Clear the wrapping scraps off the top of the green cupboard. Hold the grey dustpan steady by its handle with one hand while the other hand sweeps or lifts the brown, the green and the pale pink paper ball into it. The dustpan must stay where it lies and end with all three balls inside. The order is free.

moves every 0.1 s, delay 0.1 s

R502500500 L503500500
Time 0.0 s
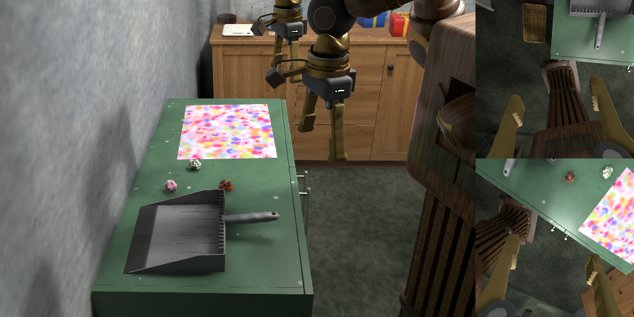C530 R532600526502600500467500594100e587504491 L539596428500600500467500595100e607511400

R497504502 L500503504501500501500
R490511505500501501492 L498510509501501503492
R478523509499502503500 L493522517502502507500
R466534513499503505495 L489534525503503510494
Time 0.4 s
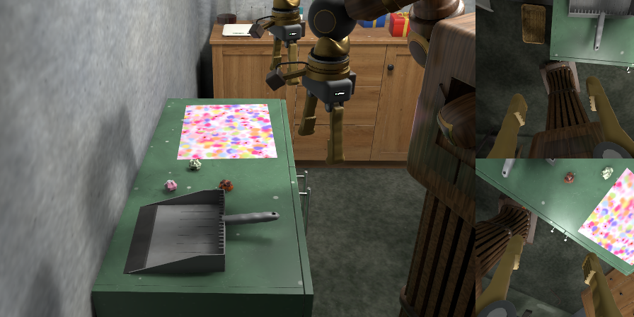C530 R529603527501600500468500595092e584505492 L538599430497600501468499595092e606512402

R457543516499504506500 L486544532505504513500
R452549517499505506500 L484550536506505514500
R460541514499504505500 L486542531505504512500e470530508
R475527510 L492526520503503508500e472528492
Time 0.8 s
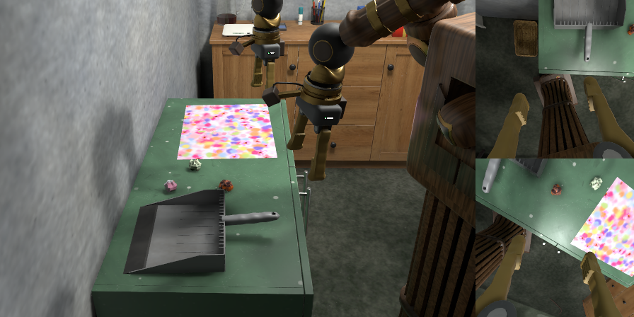C530 R517616531497600499472500596087e573510499 L533612439486599505472491596086e603515406

L498511510e474526476
Le475526467
Le475528463
Le475531463
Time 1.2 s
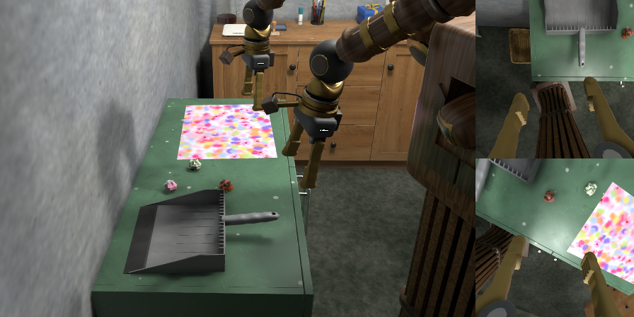C530 R512621533495600498473500596087e566514503 L532617443481598507475488596086e598520403

R493507503500501502494 L498507506501500503494e475534470
R478522508500502503500e468531503 L492522517503502508500e473537487
R471530511499503504500e462539507 L490531523504503510500e474538499
R476525510e467534505 L492525521e476537496
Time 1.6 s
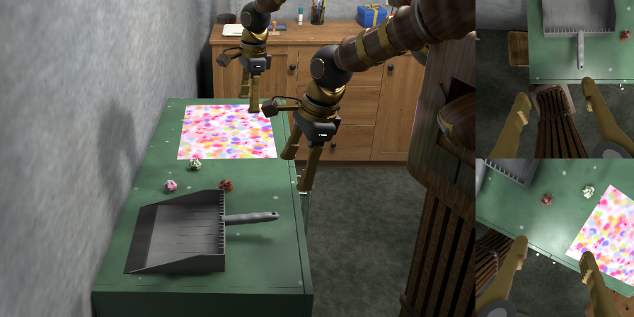C530 R508624533493600498474500597081e564516504 L530620445477597509476486596080e593526395

Re478524501 Le479536485
Le481536476
R493508503500501502494 L499508506501501504494e481538482
R477524509500502503500 L492525518503502508500e479542496
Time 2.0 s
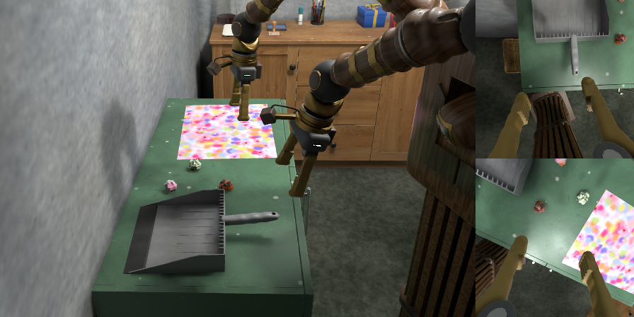C530 R503629535491600498476500597080e558521507 L529625449473595511479483596080e588533393

R461540515499504505493 L486541530504503512488e478545513
R452548518499504506500 L484550537505504514500
R450550518499505507495 L485551538506505515495e481546531
R452549517499505507500 L487549538506506515500e482554523
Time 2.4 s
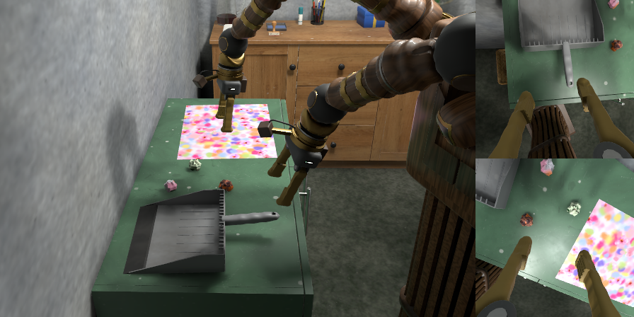C530 R491641539487599497479500598066e550531512 L524638457462591516484477596064e583543396

R458544516499504506500 L489543533505505513500e483561511
R467535513499503505500 L491535526504504511500e486560501
R478523509499502504500 L495523517e490550497
L499512509
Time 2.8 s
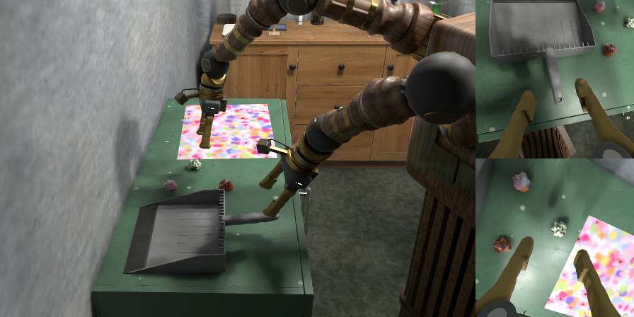C530 R477656544481598496483500599064e541551518 L519652468451584523493470595062e578561402

R497504502500501502497 L502505504501500502497
hold
L503500500500500501500
hold
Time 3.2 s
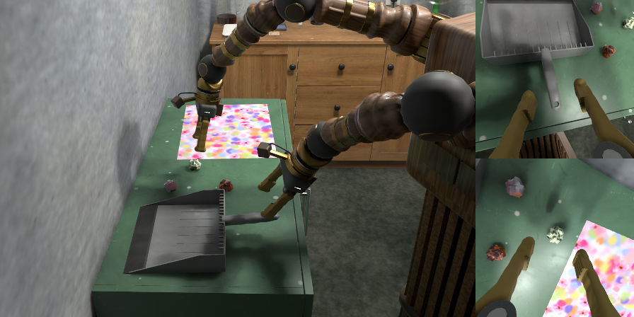C530 R475657544480598497484500599061e541553519 L518653469449583524494469595059e577564401

hold
hold
hold
hold
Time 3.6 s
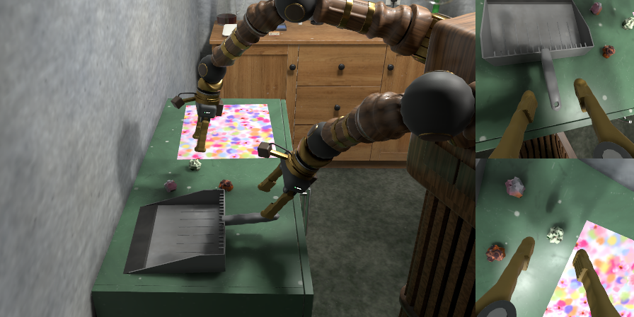C530 R475657544480598497484500599061e541553519 L518653469449583523494469595059e577564401

hold
R503497501 L504499499
hold
hold
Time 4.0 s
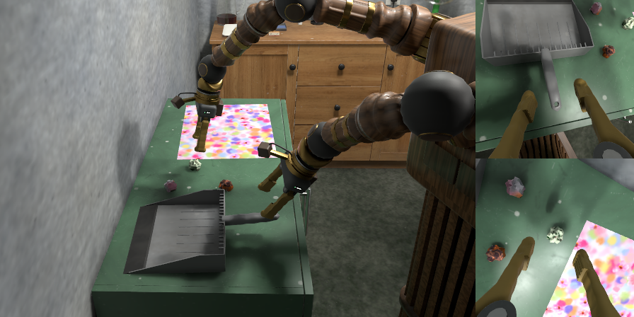C530 R475657544480598497484500599061e541553519 L518653469449583523494469595059e577563401

hold
hold
R501508502500500500497 L499509502500500500497e498521499
R498519502500500500493 L495518503500500500492e497534499
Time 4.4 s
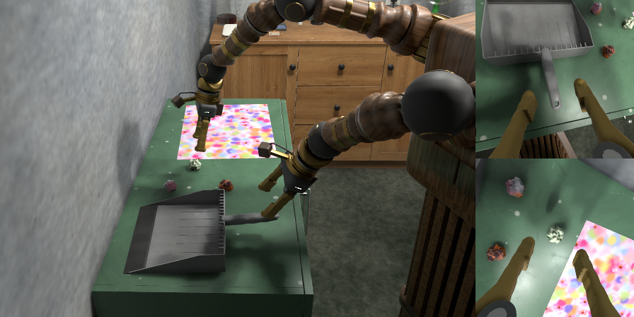C530 R475657544480598497484500599058e541553519 L518653469449583524494469595056e577564401

R495532502 L490531505
R493540502 L487537506500500500497e499553509
R494539502500501501500 L488537506e501551512
R496533502 L491530505e502548510
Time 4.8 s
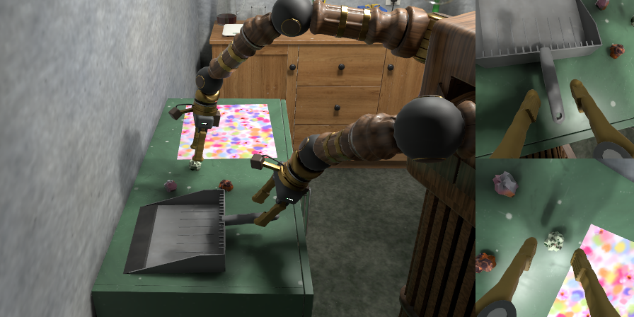C530 R473669545480598497484500599054e538565520 L514664470449583524494469595048e576577403

R499520501 L495519503e503534507
R501509501500500501497
hold
R503499501500500501467 L503500500500500500473
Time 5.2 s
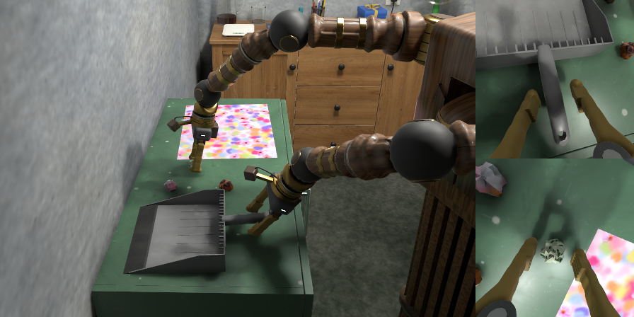C530 R471674544480598497484500599051e538570521 L511669471449583524494469595048e577583405

hold
hold
hold
hold
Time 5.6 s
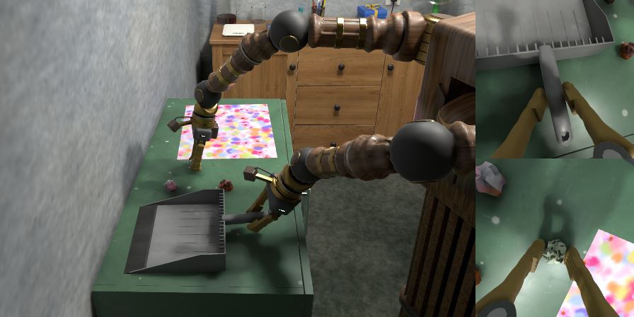C530 R471674544479598497484500599031e538570521 L511669471449583524494469595023e577583405

hold
R503497502500500500490 L504499499500499500497
R503492502500500500490
R503485502500500500490
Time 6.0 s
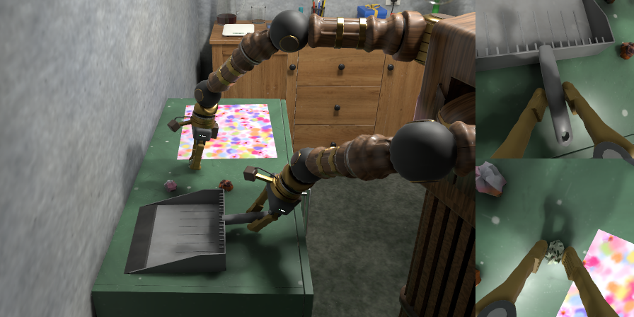C530 R471674544480598497484500599025e538570521 L511669471449583524494469595023e577583405

R503476501500500500490
R503471500500500501490
R503471501500500501490
R503476501500500500490
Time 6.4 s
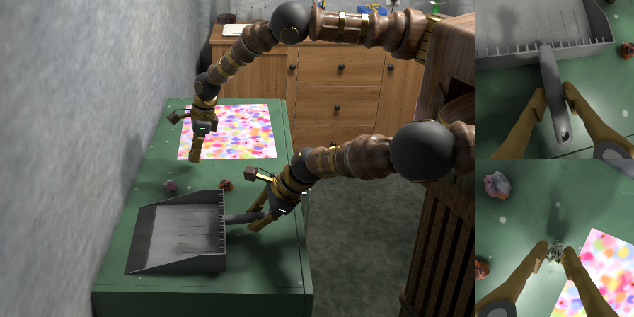C530 R471668544479598497484500599021e538566521 L511669471449583523494469595023e577583405

R503484501
hold
hold
hold
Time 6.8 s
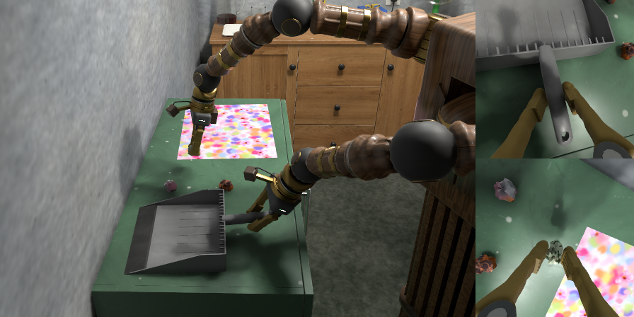C530 R471663545480598497484500599021e539561520 L511669471449583523494469595023e577583405

R503498501500501501500
hold
hold
hold
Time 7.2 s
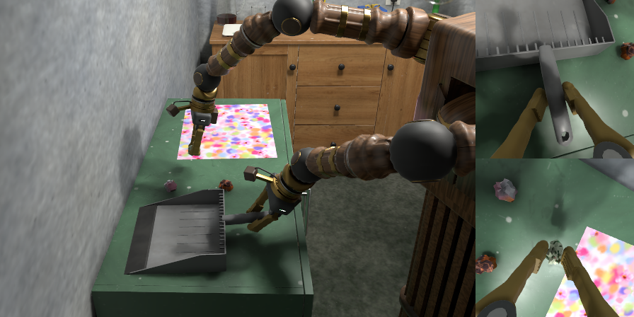C530 R471663545480598497485500599021e539561520 L511669471449583523494469595023e577583405

R502496491
R501494480
R500492462
R500491449
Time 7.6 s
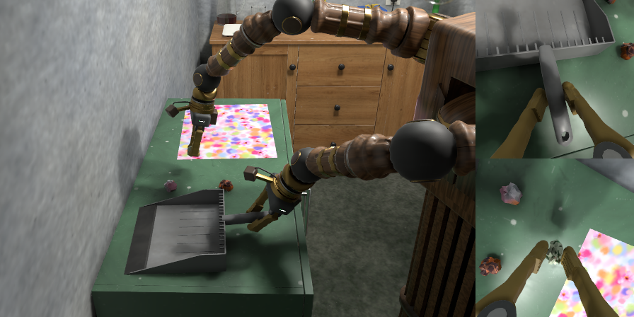C530 R471662539479598497485500599021e539559517 L511669471449583523493469595023e577583405

R500490438
R500491432e501511449
R500493429e502516448
R500495428e504520448
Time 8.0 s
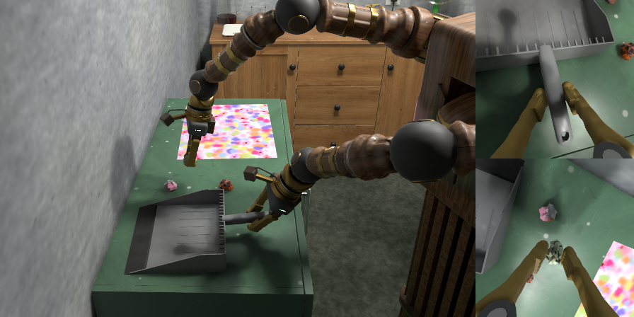C530 R471660522479598497485499599021e540556507 L511669471449583523493469595023e577583405

R500496428e505524451
R500498428499499500500
R500503430 L504499500500500500500
R500509435
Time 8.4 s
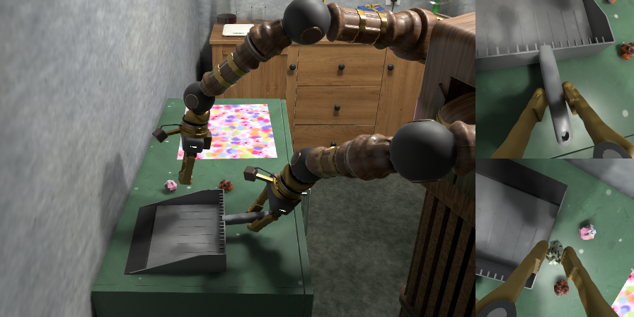C530 R470659498480598497484500599021e543557490 L511669471449583523494469595023e577583405

R501521449
R502530465
R503533481
R503529492499500501524
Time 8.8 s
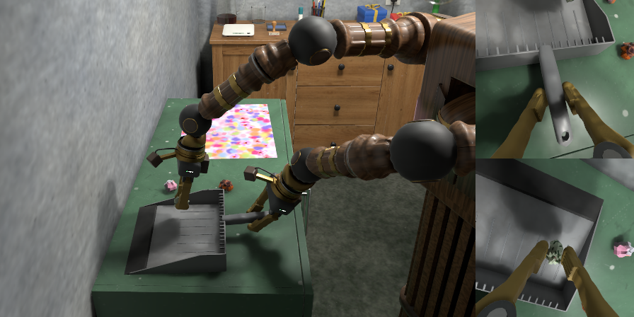C530 R469668482480598497484500599021e545567480 L511669471449583523493469595023e577583405

R503519498
hold
hold
hold
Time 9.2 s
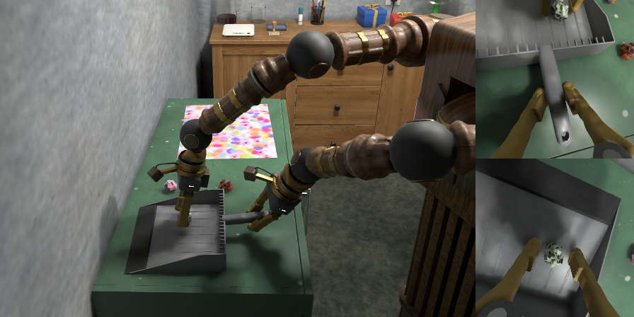C530 R469673481480598497484500599046e544571481 L511669471449583523493469595023e577583405

hold
R504490502
R504481503
R502468508500501502503
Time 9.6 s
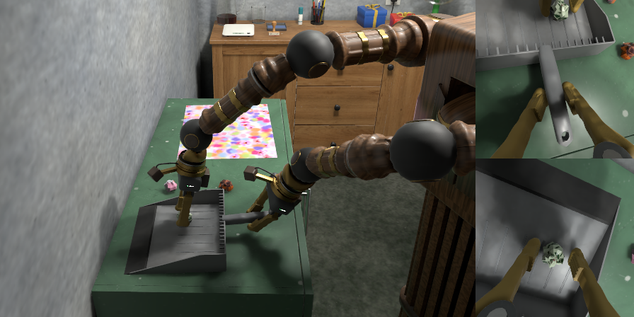C530 R469671481480598497484500599046e544569481 L511669471449583523493469595023e577583405

R500461517500501503506
R497465533499500505500e495489515
R493474549499500506505
R491484561498500508500
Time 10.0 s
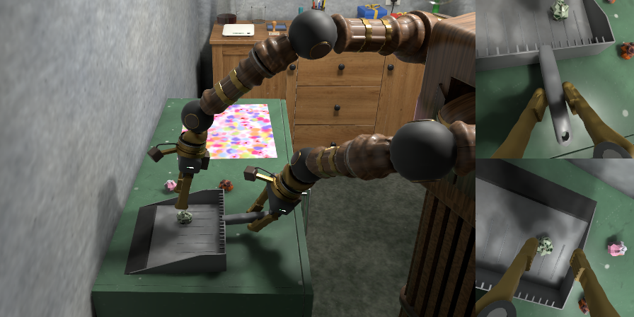C530 R468661489475597496484500599057e544559484 L511669471449583523494469595023e577583405

R489489565498501509504
R490492564498501509500
R491493559499501508500
R494494549499501507500
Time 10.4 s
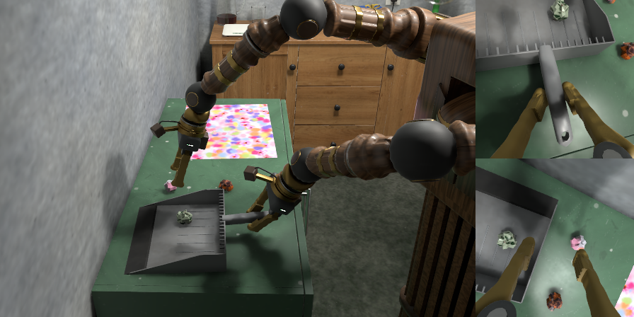C530 R464659508467594494484500599061e541555499 L511669471449583523494469595023e577583405

R496495537
R499497523
R501498513500500502500
hold
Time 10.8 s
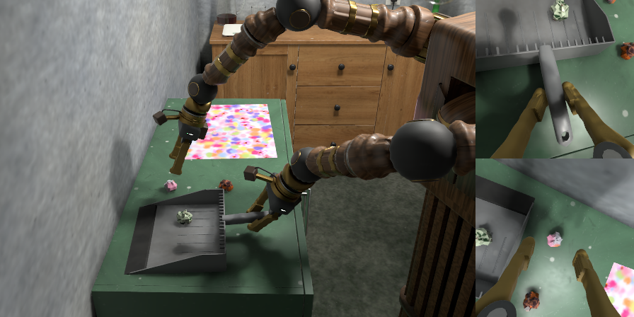C530 R462658517463593494485500599061e540554507 L511669471449583523493469595023e577583405

R503498503
hold
hold
R501508501
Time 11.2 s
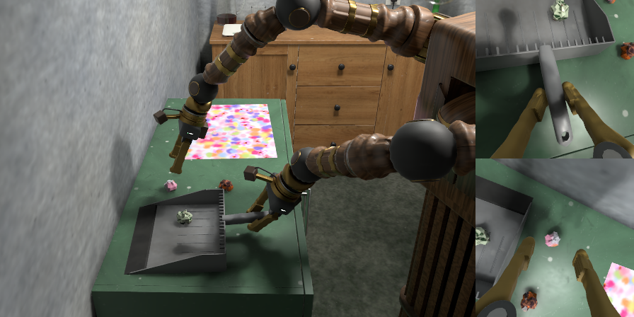C530 R462658517463593494484500599061e540554508 L511669471449583523493470595023e577583405

R498518501500500500494
R495530500
R493537500500500500494
R494536500
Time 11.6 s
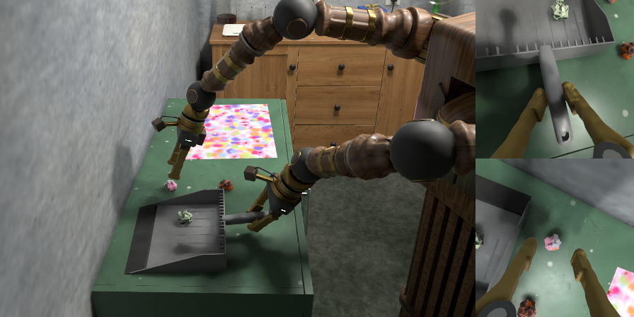C530 R459666517463593494484500599051e538563508 L511669471449583523493470595023e577583405

R496530500
R499518501
hold
R503501502
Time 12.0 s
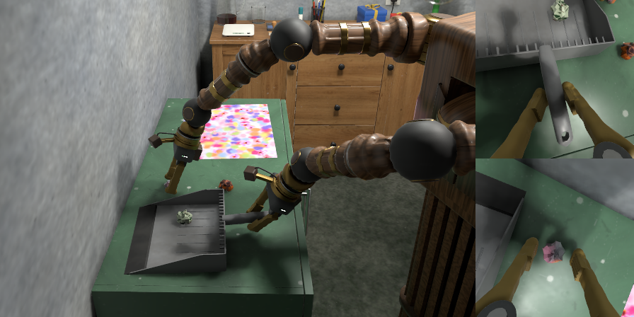C530 R457674516464593494484500599051e538571508 L511669471449583523493470595023e577583405

R504498502500501501470
hold
hold
hold
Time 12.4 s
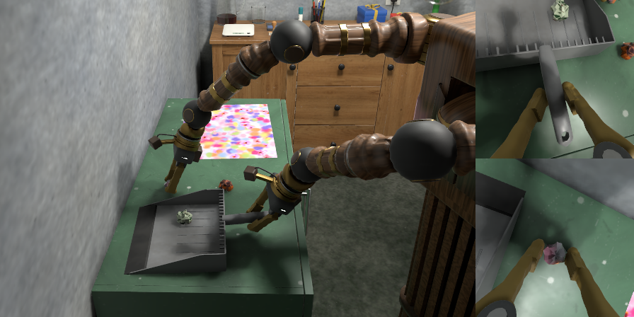C530 R457674516463593494485500599033e538572508 L511669471449583523494470595023e577583405

hold
hold
R504497503500500501490
R504492503500500501490
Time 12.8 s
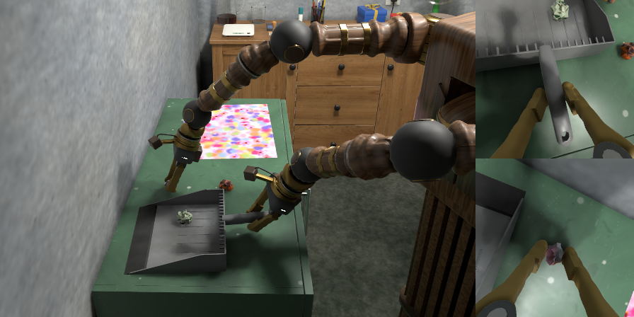C530 R457674516463593494485500599024e538572508 L511669471449583523494470595023e577583405

R503485503500500501490
R503476503500500500490
R503471503500500500490e502500490
R503471502500500500490
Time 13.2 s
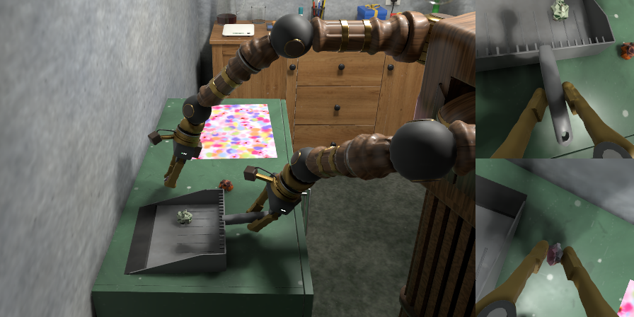C530 R457669516463593494484500599021e538567507 L511669471449583523494470595023e577583405

R504476502500500500490
R504484502
hold
hold
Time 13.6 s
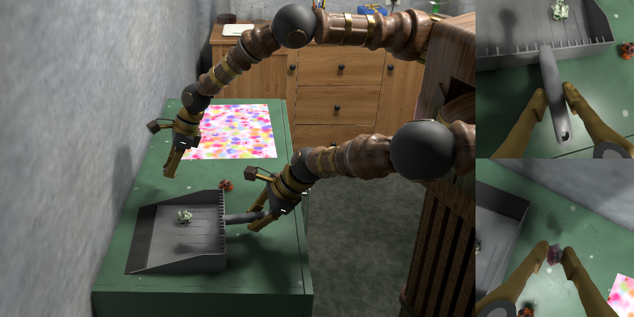C530 R457663516463593494484500599020e539563506 L511669471449583523494470595023e577583405

R503497502
hold
hold
R508495493
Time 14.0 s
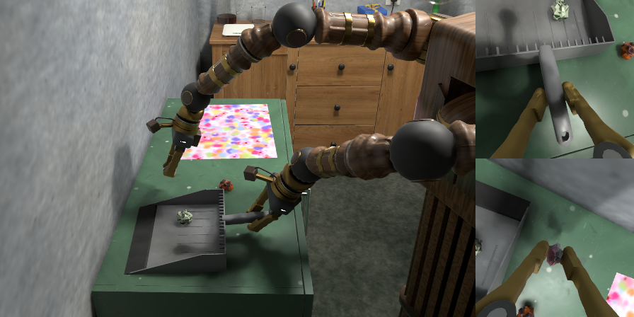C530 R457663516463593494484500599020e539563506 L511669471449583523494470595023e577583405

R514492483500501500500
R524489467500501497500
R532488456501501492500
R538490446502500487500
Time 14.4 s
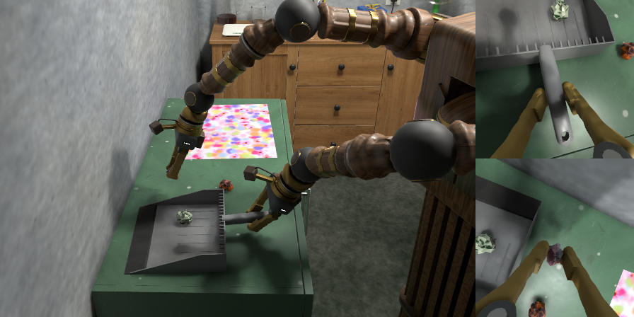C530 R463661508466594495485500599020e541557499 L511669471449583523494470595023e577583405

R541493442503500482500
R542500441503500478500
R540507444503500477500
R534520455502500481500
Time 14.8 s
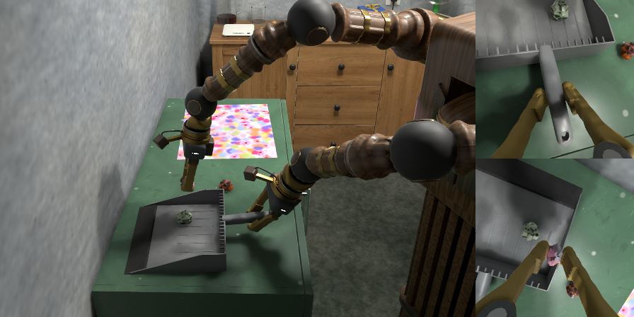C530 R473660491483599498484500599020e544556486 L511669471449583523494470595023e577583405

R525530468502500486500
R516534482e494557498
R510531492500500496526
R506520497
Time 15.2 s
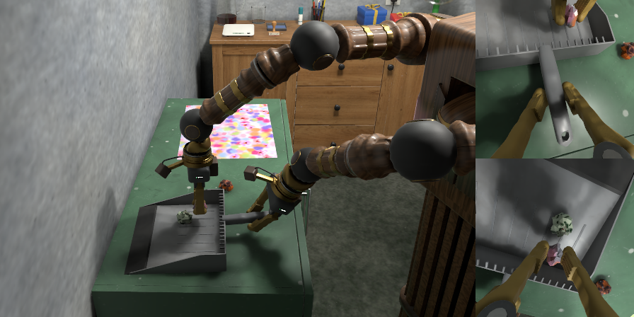C530 R480669481499600501484499599020e546566478 L511669471449583523494470595023e577583405

R504510500
hold
hold
hold
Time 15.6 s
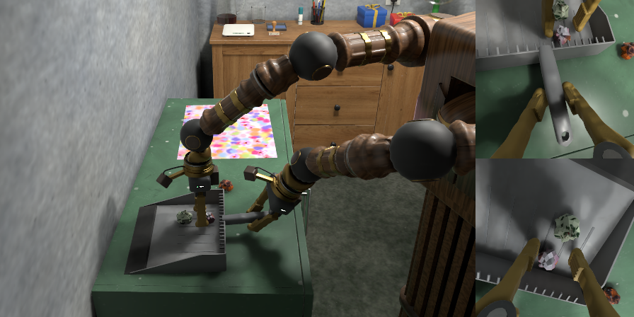C530 R481673481500600500484500599046e545571478 L511669471449583523494470595023e577583405

hold
R503488501
R503478501
R504463505
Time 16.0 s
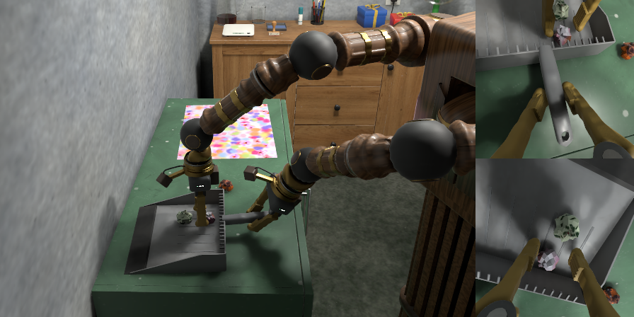C530 R481672481500600500484500599046e545570478 L511669471449583523494470595023e577583405

R507456512500501500505
R513461528
R519472545499500500508
R523484558e493487524
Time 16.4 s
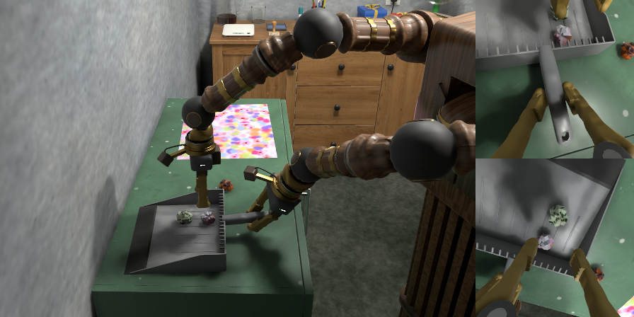C530 R483659488499600500485499599056e547556479 L511669471449583523494470595023e577583405

R525492564499500500505
R526496565
R525498561
R521499551
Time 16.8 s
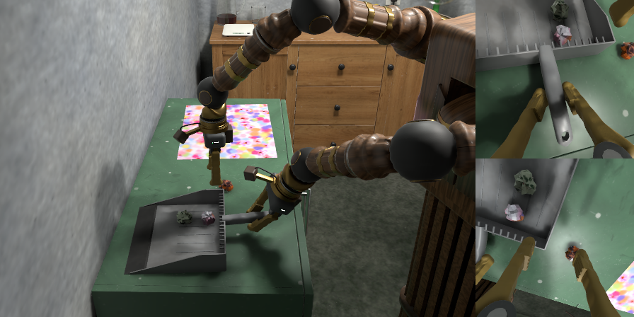C530 R489657505499600499485500599061e546550486 L511669471449583523494470595023e577583405

R516499539
R510499524
R506499512
hold
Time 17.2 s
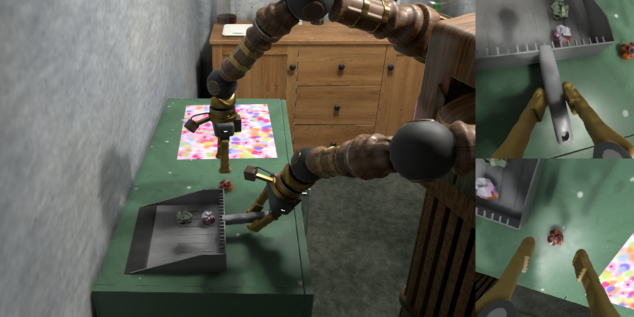C530 R494657517499600499485501599061e545546496 L511669471449583523494470595023e577583405

hold
hold
R503509501500500500497
R503519501500500500493
R503533501
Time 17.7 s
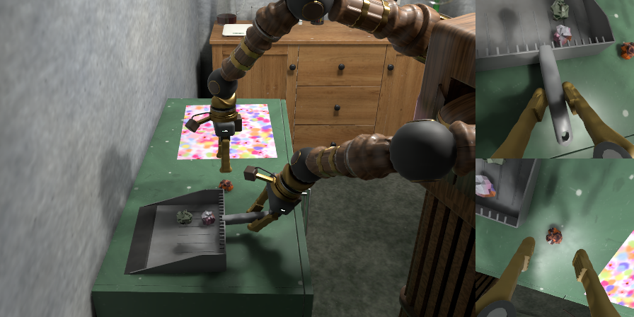C530 R494658518499600500485500599058e545546496 L511669471449583523494470595023e577583405

R503540502500500500497
R503539502
R503533501500500500500
R502520501
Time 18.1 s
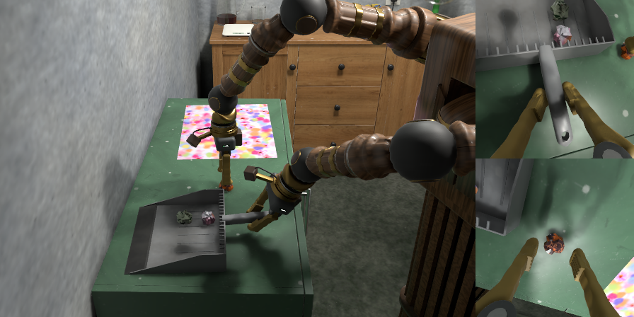C530 R494669518500600500484500599051e542555498 L511669471449583523494470595023e577583405

hold
R502502501
R503500501500500500470
hold
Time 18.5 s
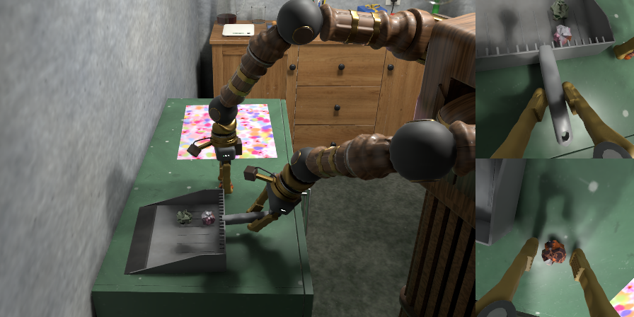C530 R494675518500600500484500599051e540559498 L511669471449583523494470595023e577583405

hold
hold
hold
hold
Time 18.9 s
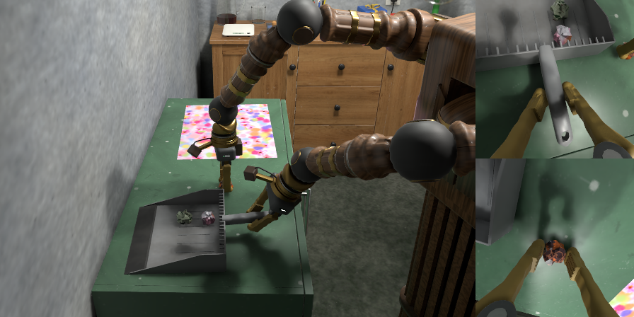C530 R494675518501600500484500599029e540559498 L511669471449583523494470595023e577583405

R502498501500500501490
R501493501500500501490e499513492
R501486501500500500490
R502477501500500500490
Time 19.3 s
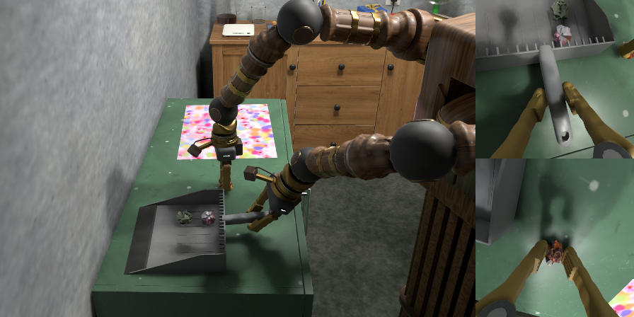C530 R494674518500600500484500599023e541558497 L511669471449583523494470595023e577583405

R502471501500500500490
R502472501500500500490
R502477501500500500490
R502485501
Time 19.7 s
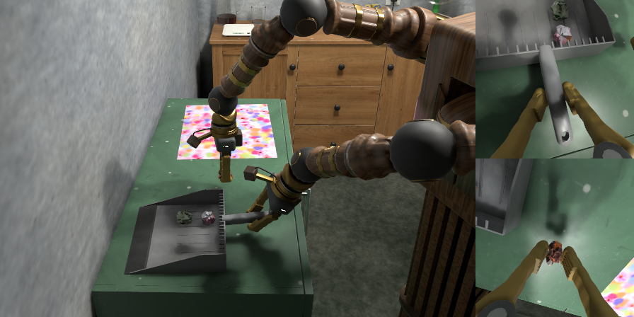C530 R494666518500600500484500599021e542552496 L511669471449583523494470595023e577583405

hold
hold
hold
hold
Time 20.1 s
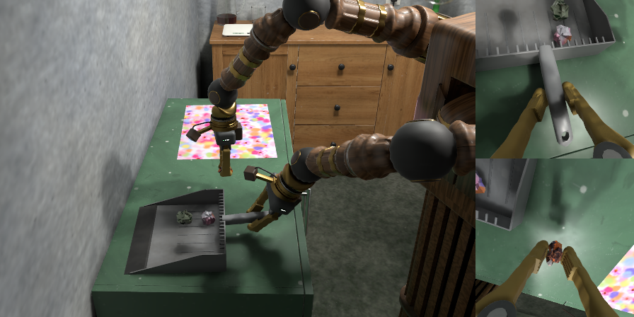C530 R494664518501600500484500599021e543551496 L511669471449583523494470595023e577583405

R499494492
R495489481500500501500
R489482465500499502500 L504499499
R485478452499497503500
R482477441498494504500
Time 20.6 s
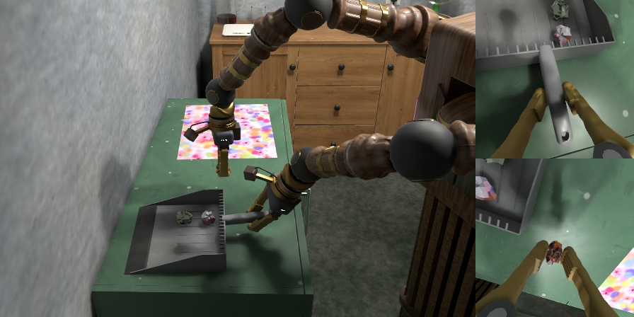C530 R492660511500600500483500599021e545549490 L511669471449583523494470595023e577583405

R480479435497491505500e507515468
R479485431497488507500
R478490429496486509500
R478495428496484510500
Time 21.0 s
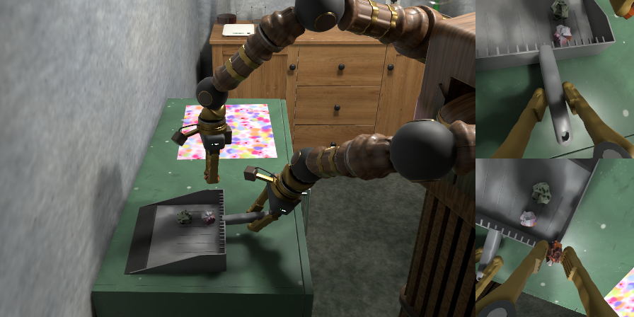C530 R485654491494600498474501596021e549549480 L511669471449583523494470595023e577583405

R479500431496483511500
R482511440496484510500
R486523452496487508500
R491535469497492505500
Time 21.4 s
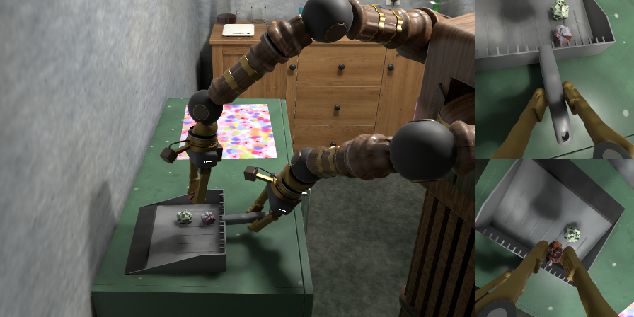C530 R479655471486599493459500591021e551552475 L511669471449583523494470595023e577583405

R496542483498496503500
R500541494
R502535500500499501524
R503522502500500501500
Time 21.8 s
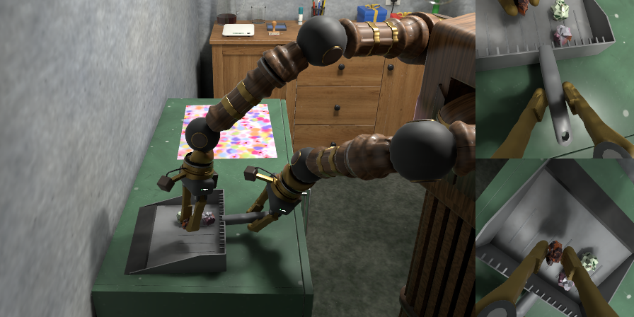C530 R476669463483598490452501588021e548566475 L511669471449583523494470595023e577583405

hold
hold
hold
hold
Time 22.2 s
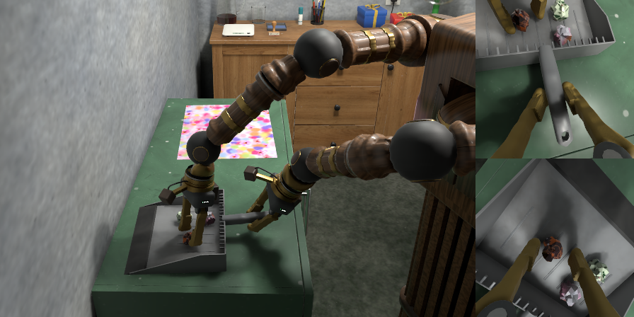C530 R476673463482598490452500588045e547568475 L511669471449583523494470595023e577583405

L504499500500500500531
hold
hold
hold
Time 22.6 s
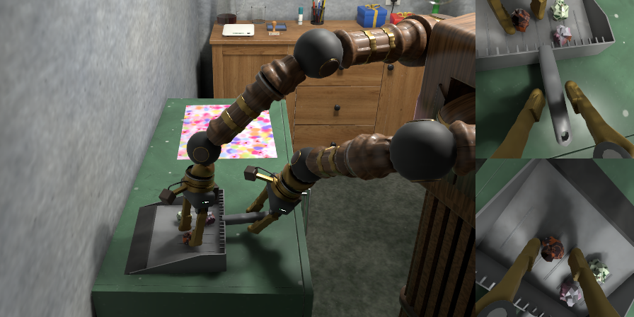C530 R476673463482598490452500588045e547568475 L511669471449583523494470595052e577583405

hold
hold
R503493502 L505495498
R503484502 L506488496
R503470502e501499499 L507477493500500500507
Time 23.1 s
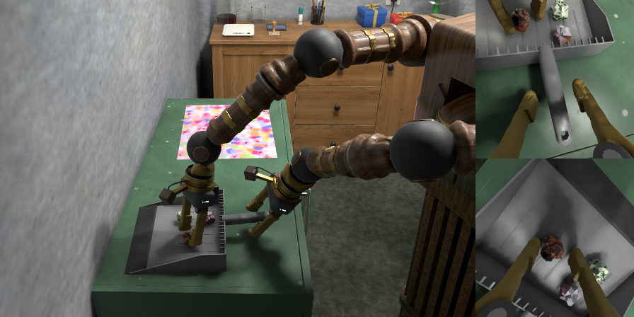C530 R476672463482598490452500588045e547568475 L511668471449583523494470595054e577583405

R503455501e503487498 L508464490
R504444502499500501510e505479496 L510455489500500500523
R505439503 L511450491
R506444503499500500516 L511454493500500500514
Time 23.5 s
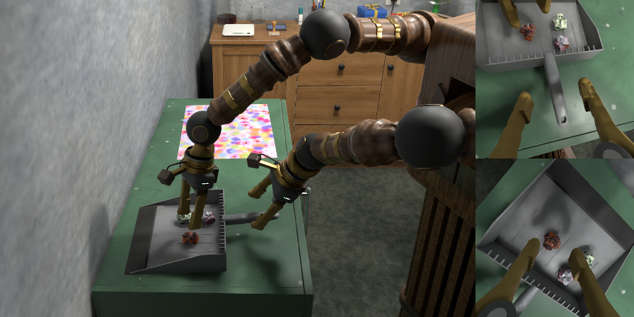C530 R476657463481598490452500588056e551555473 L513655468448582523494469595078e576572398

R506454503 L509462496
R505468502 L507474498
hold
R503492501500500500500
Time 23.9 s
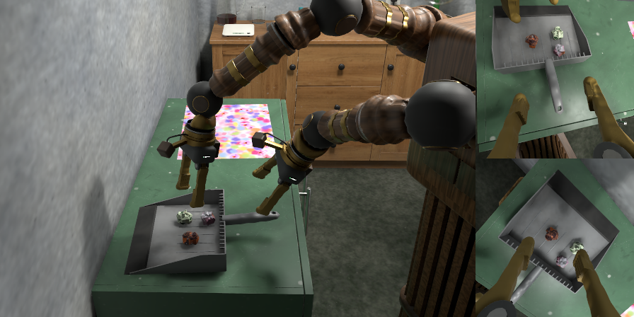C530 R477645463482598489452500588062e554547473 L515646467448582524494469595085e577564396

hold
hold
hold
hold
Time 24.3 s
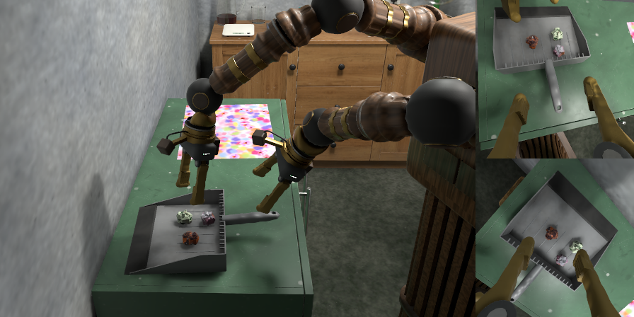C530 R477644463482598490452500588062e554546473 L515645467448582523494469595085e577564396

hold
hold
hold
hold
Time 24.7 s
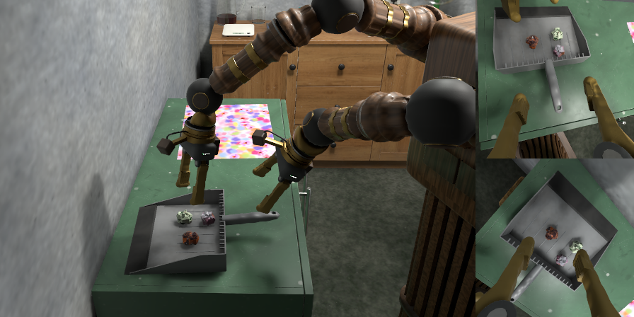C530 R477644463482598490452500588062e554546473 L515645467448582523494469595085e577564396

done
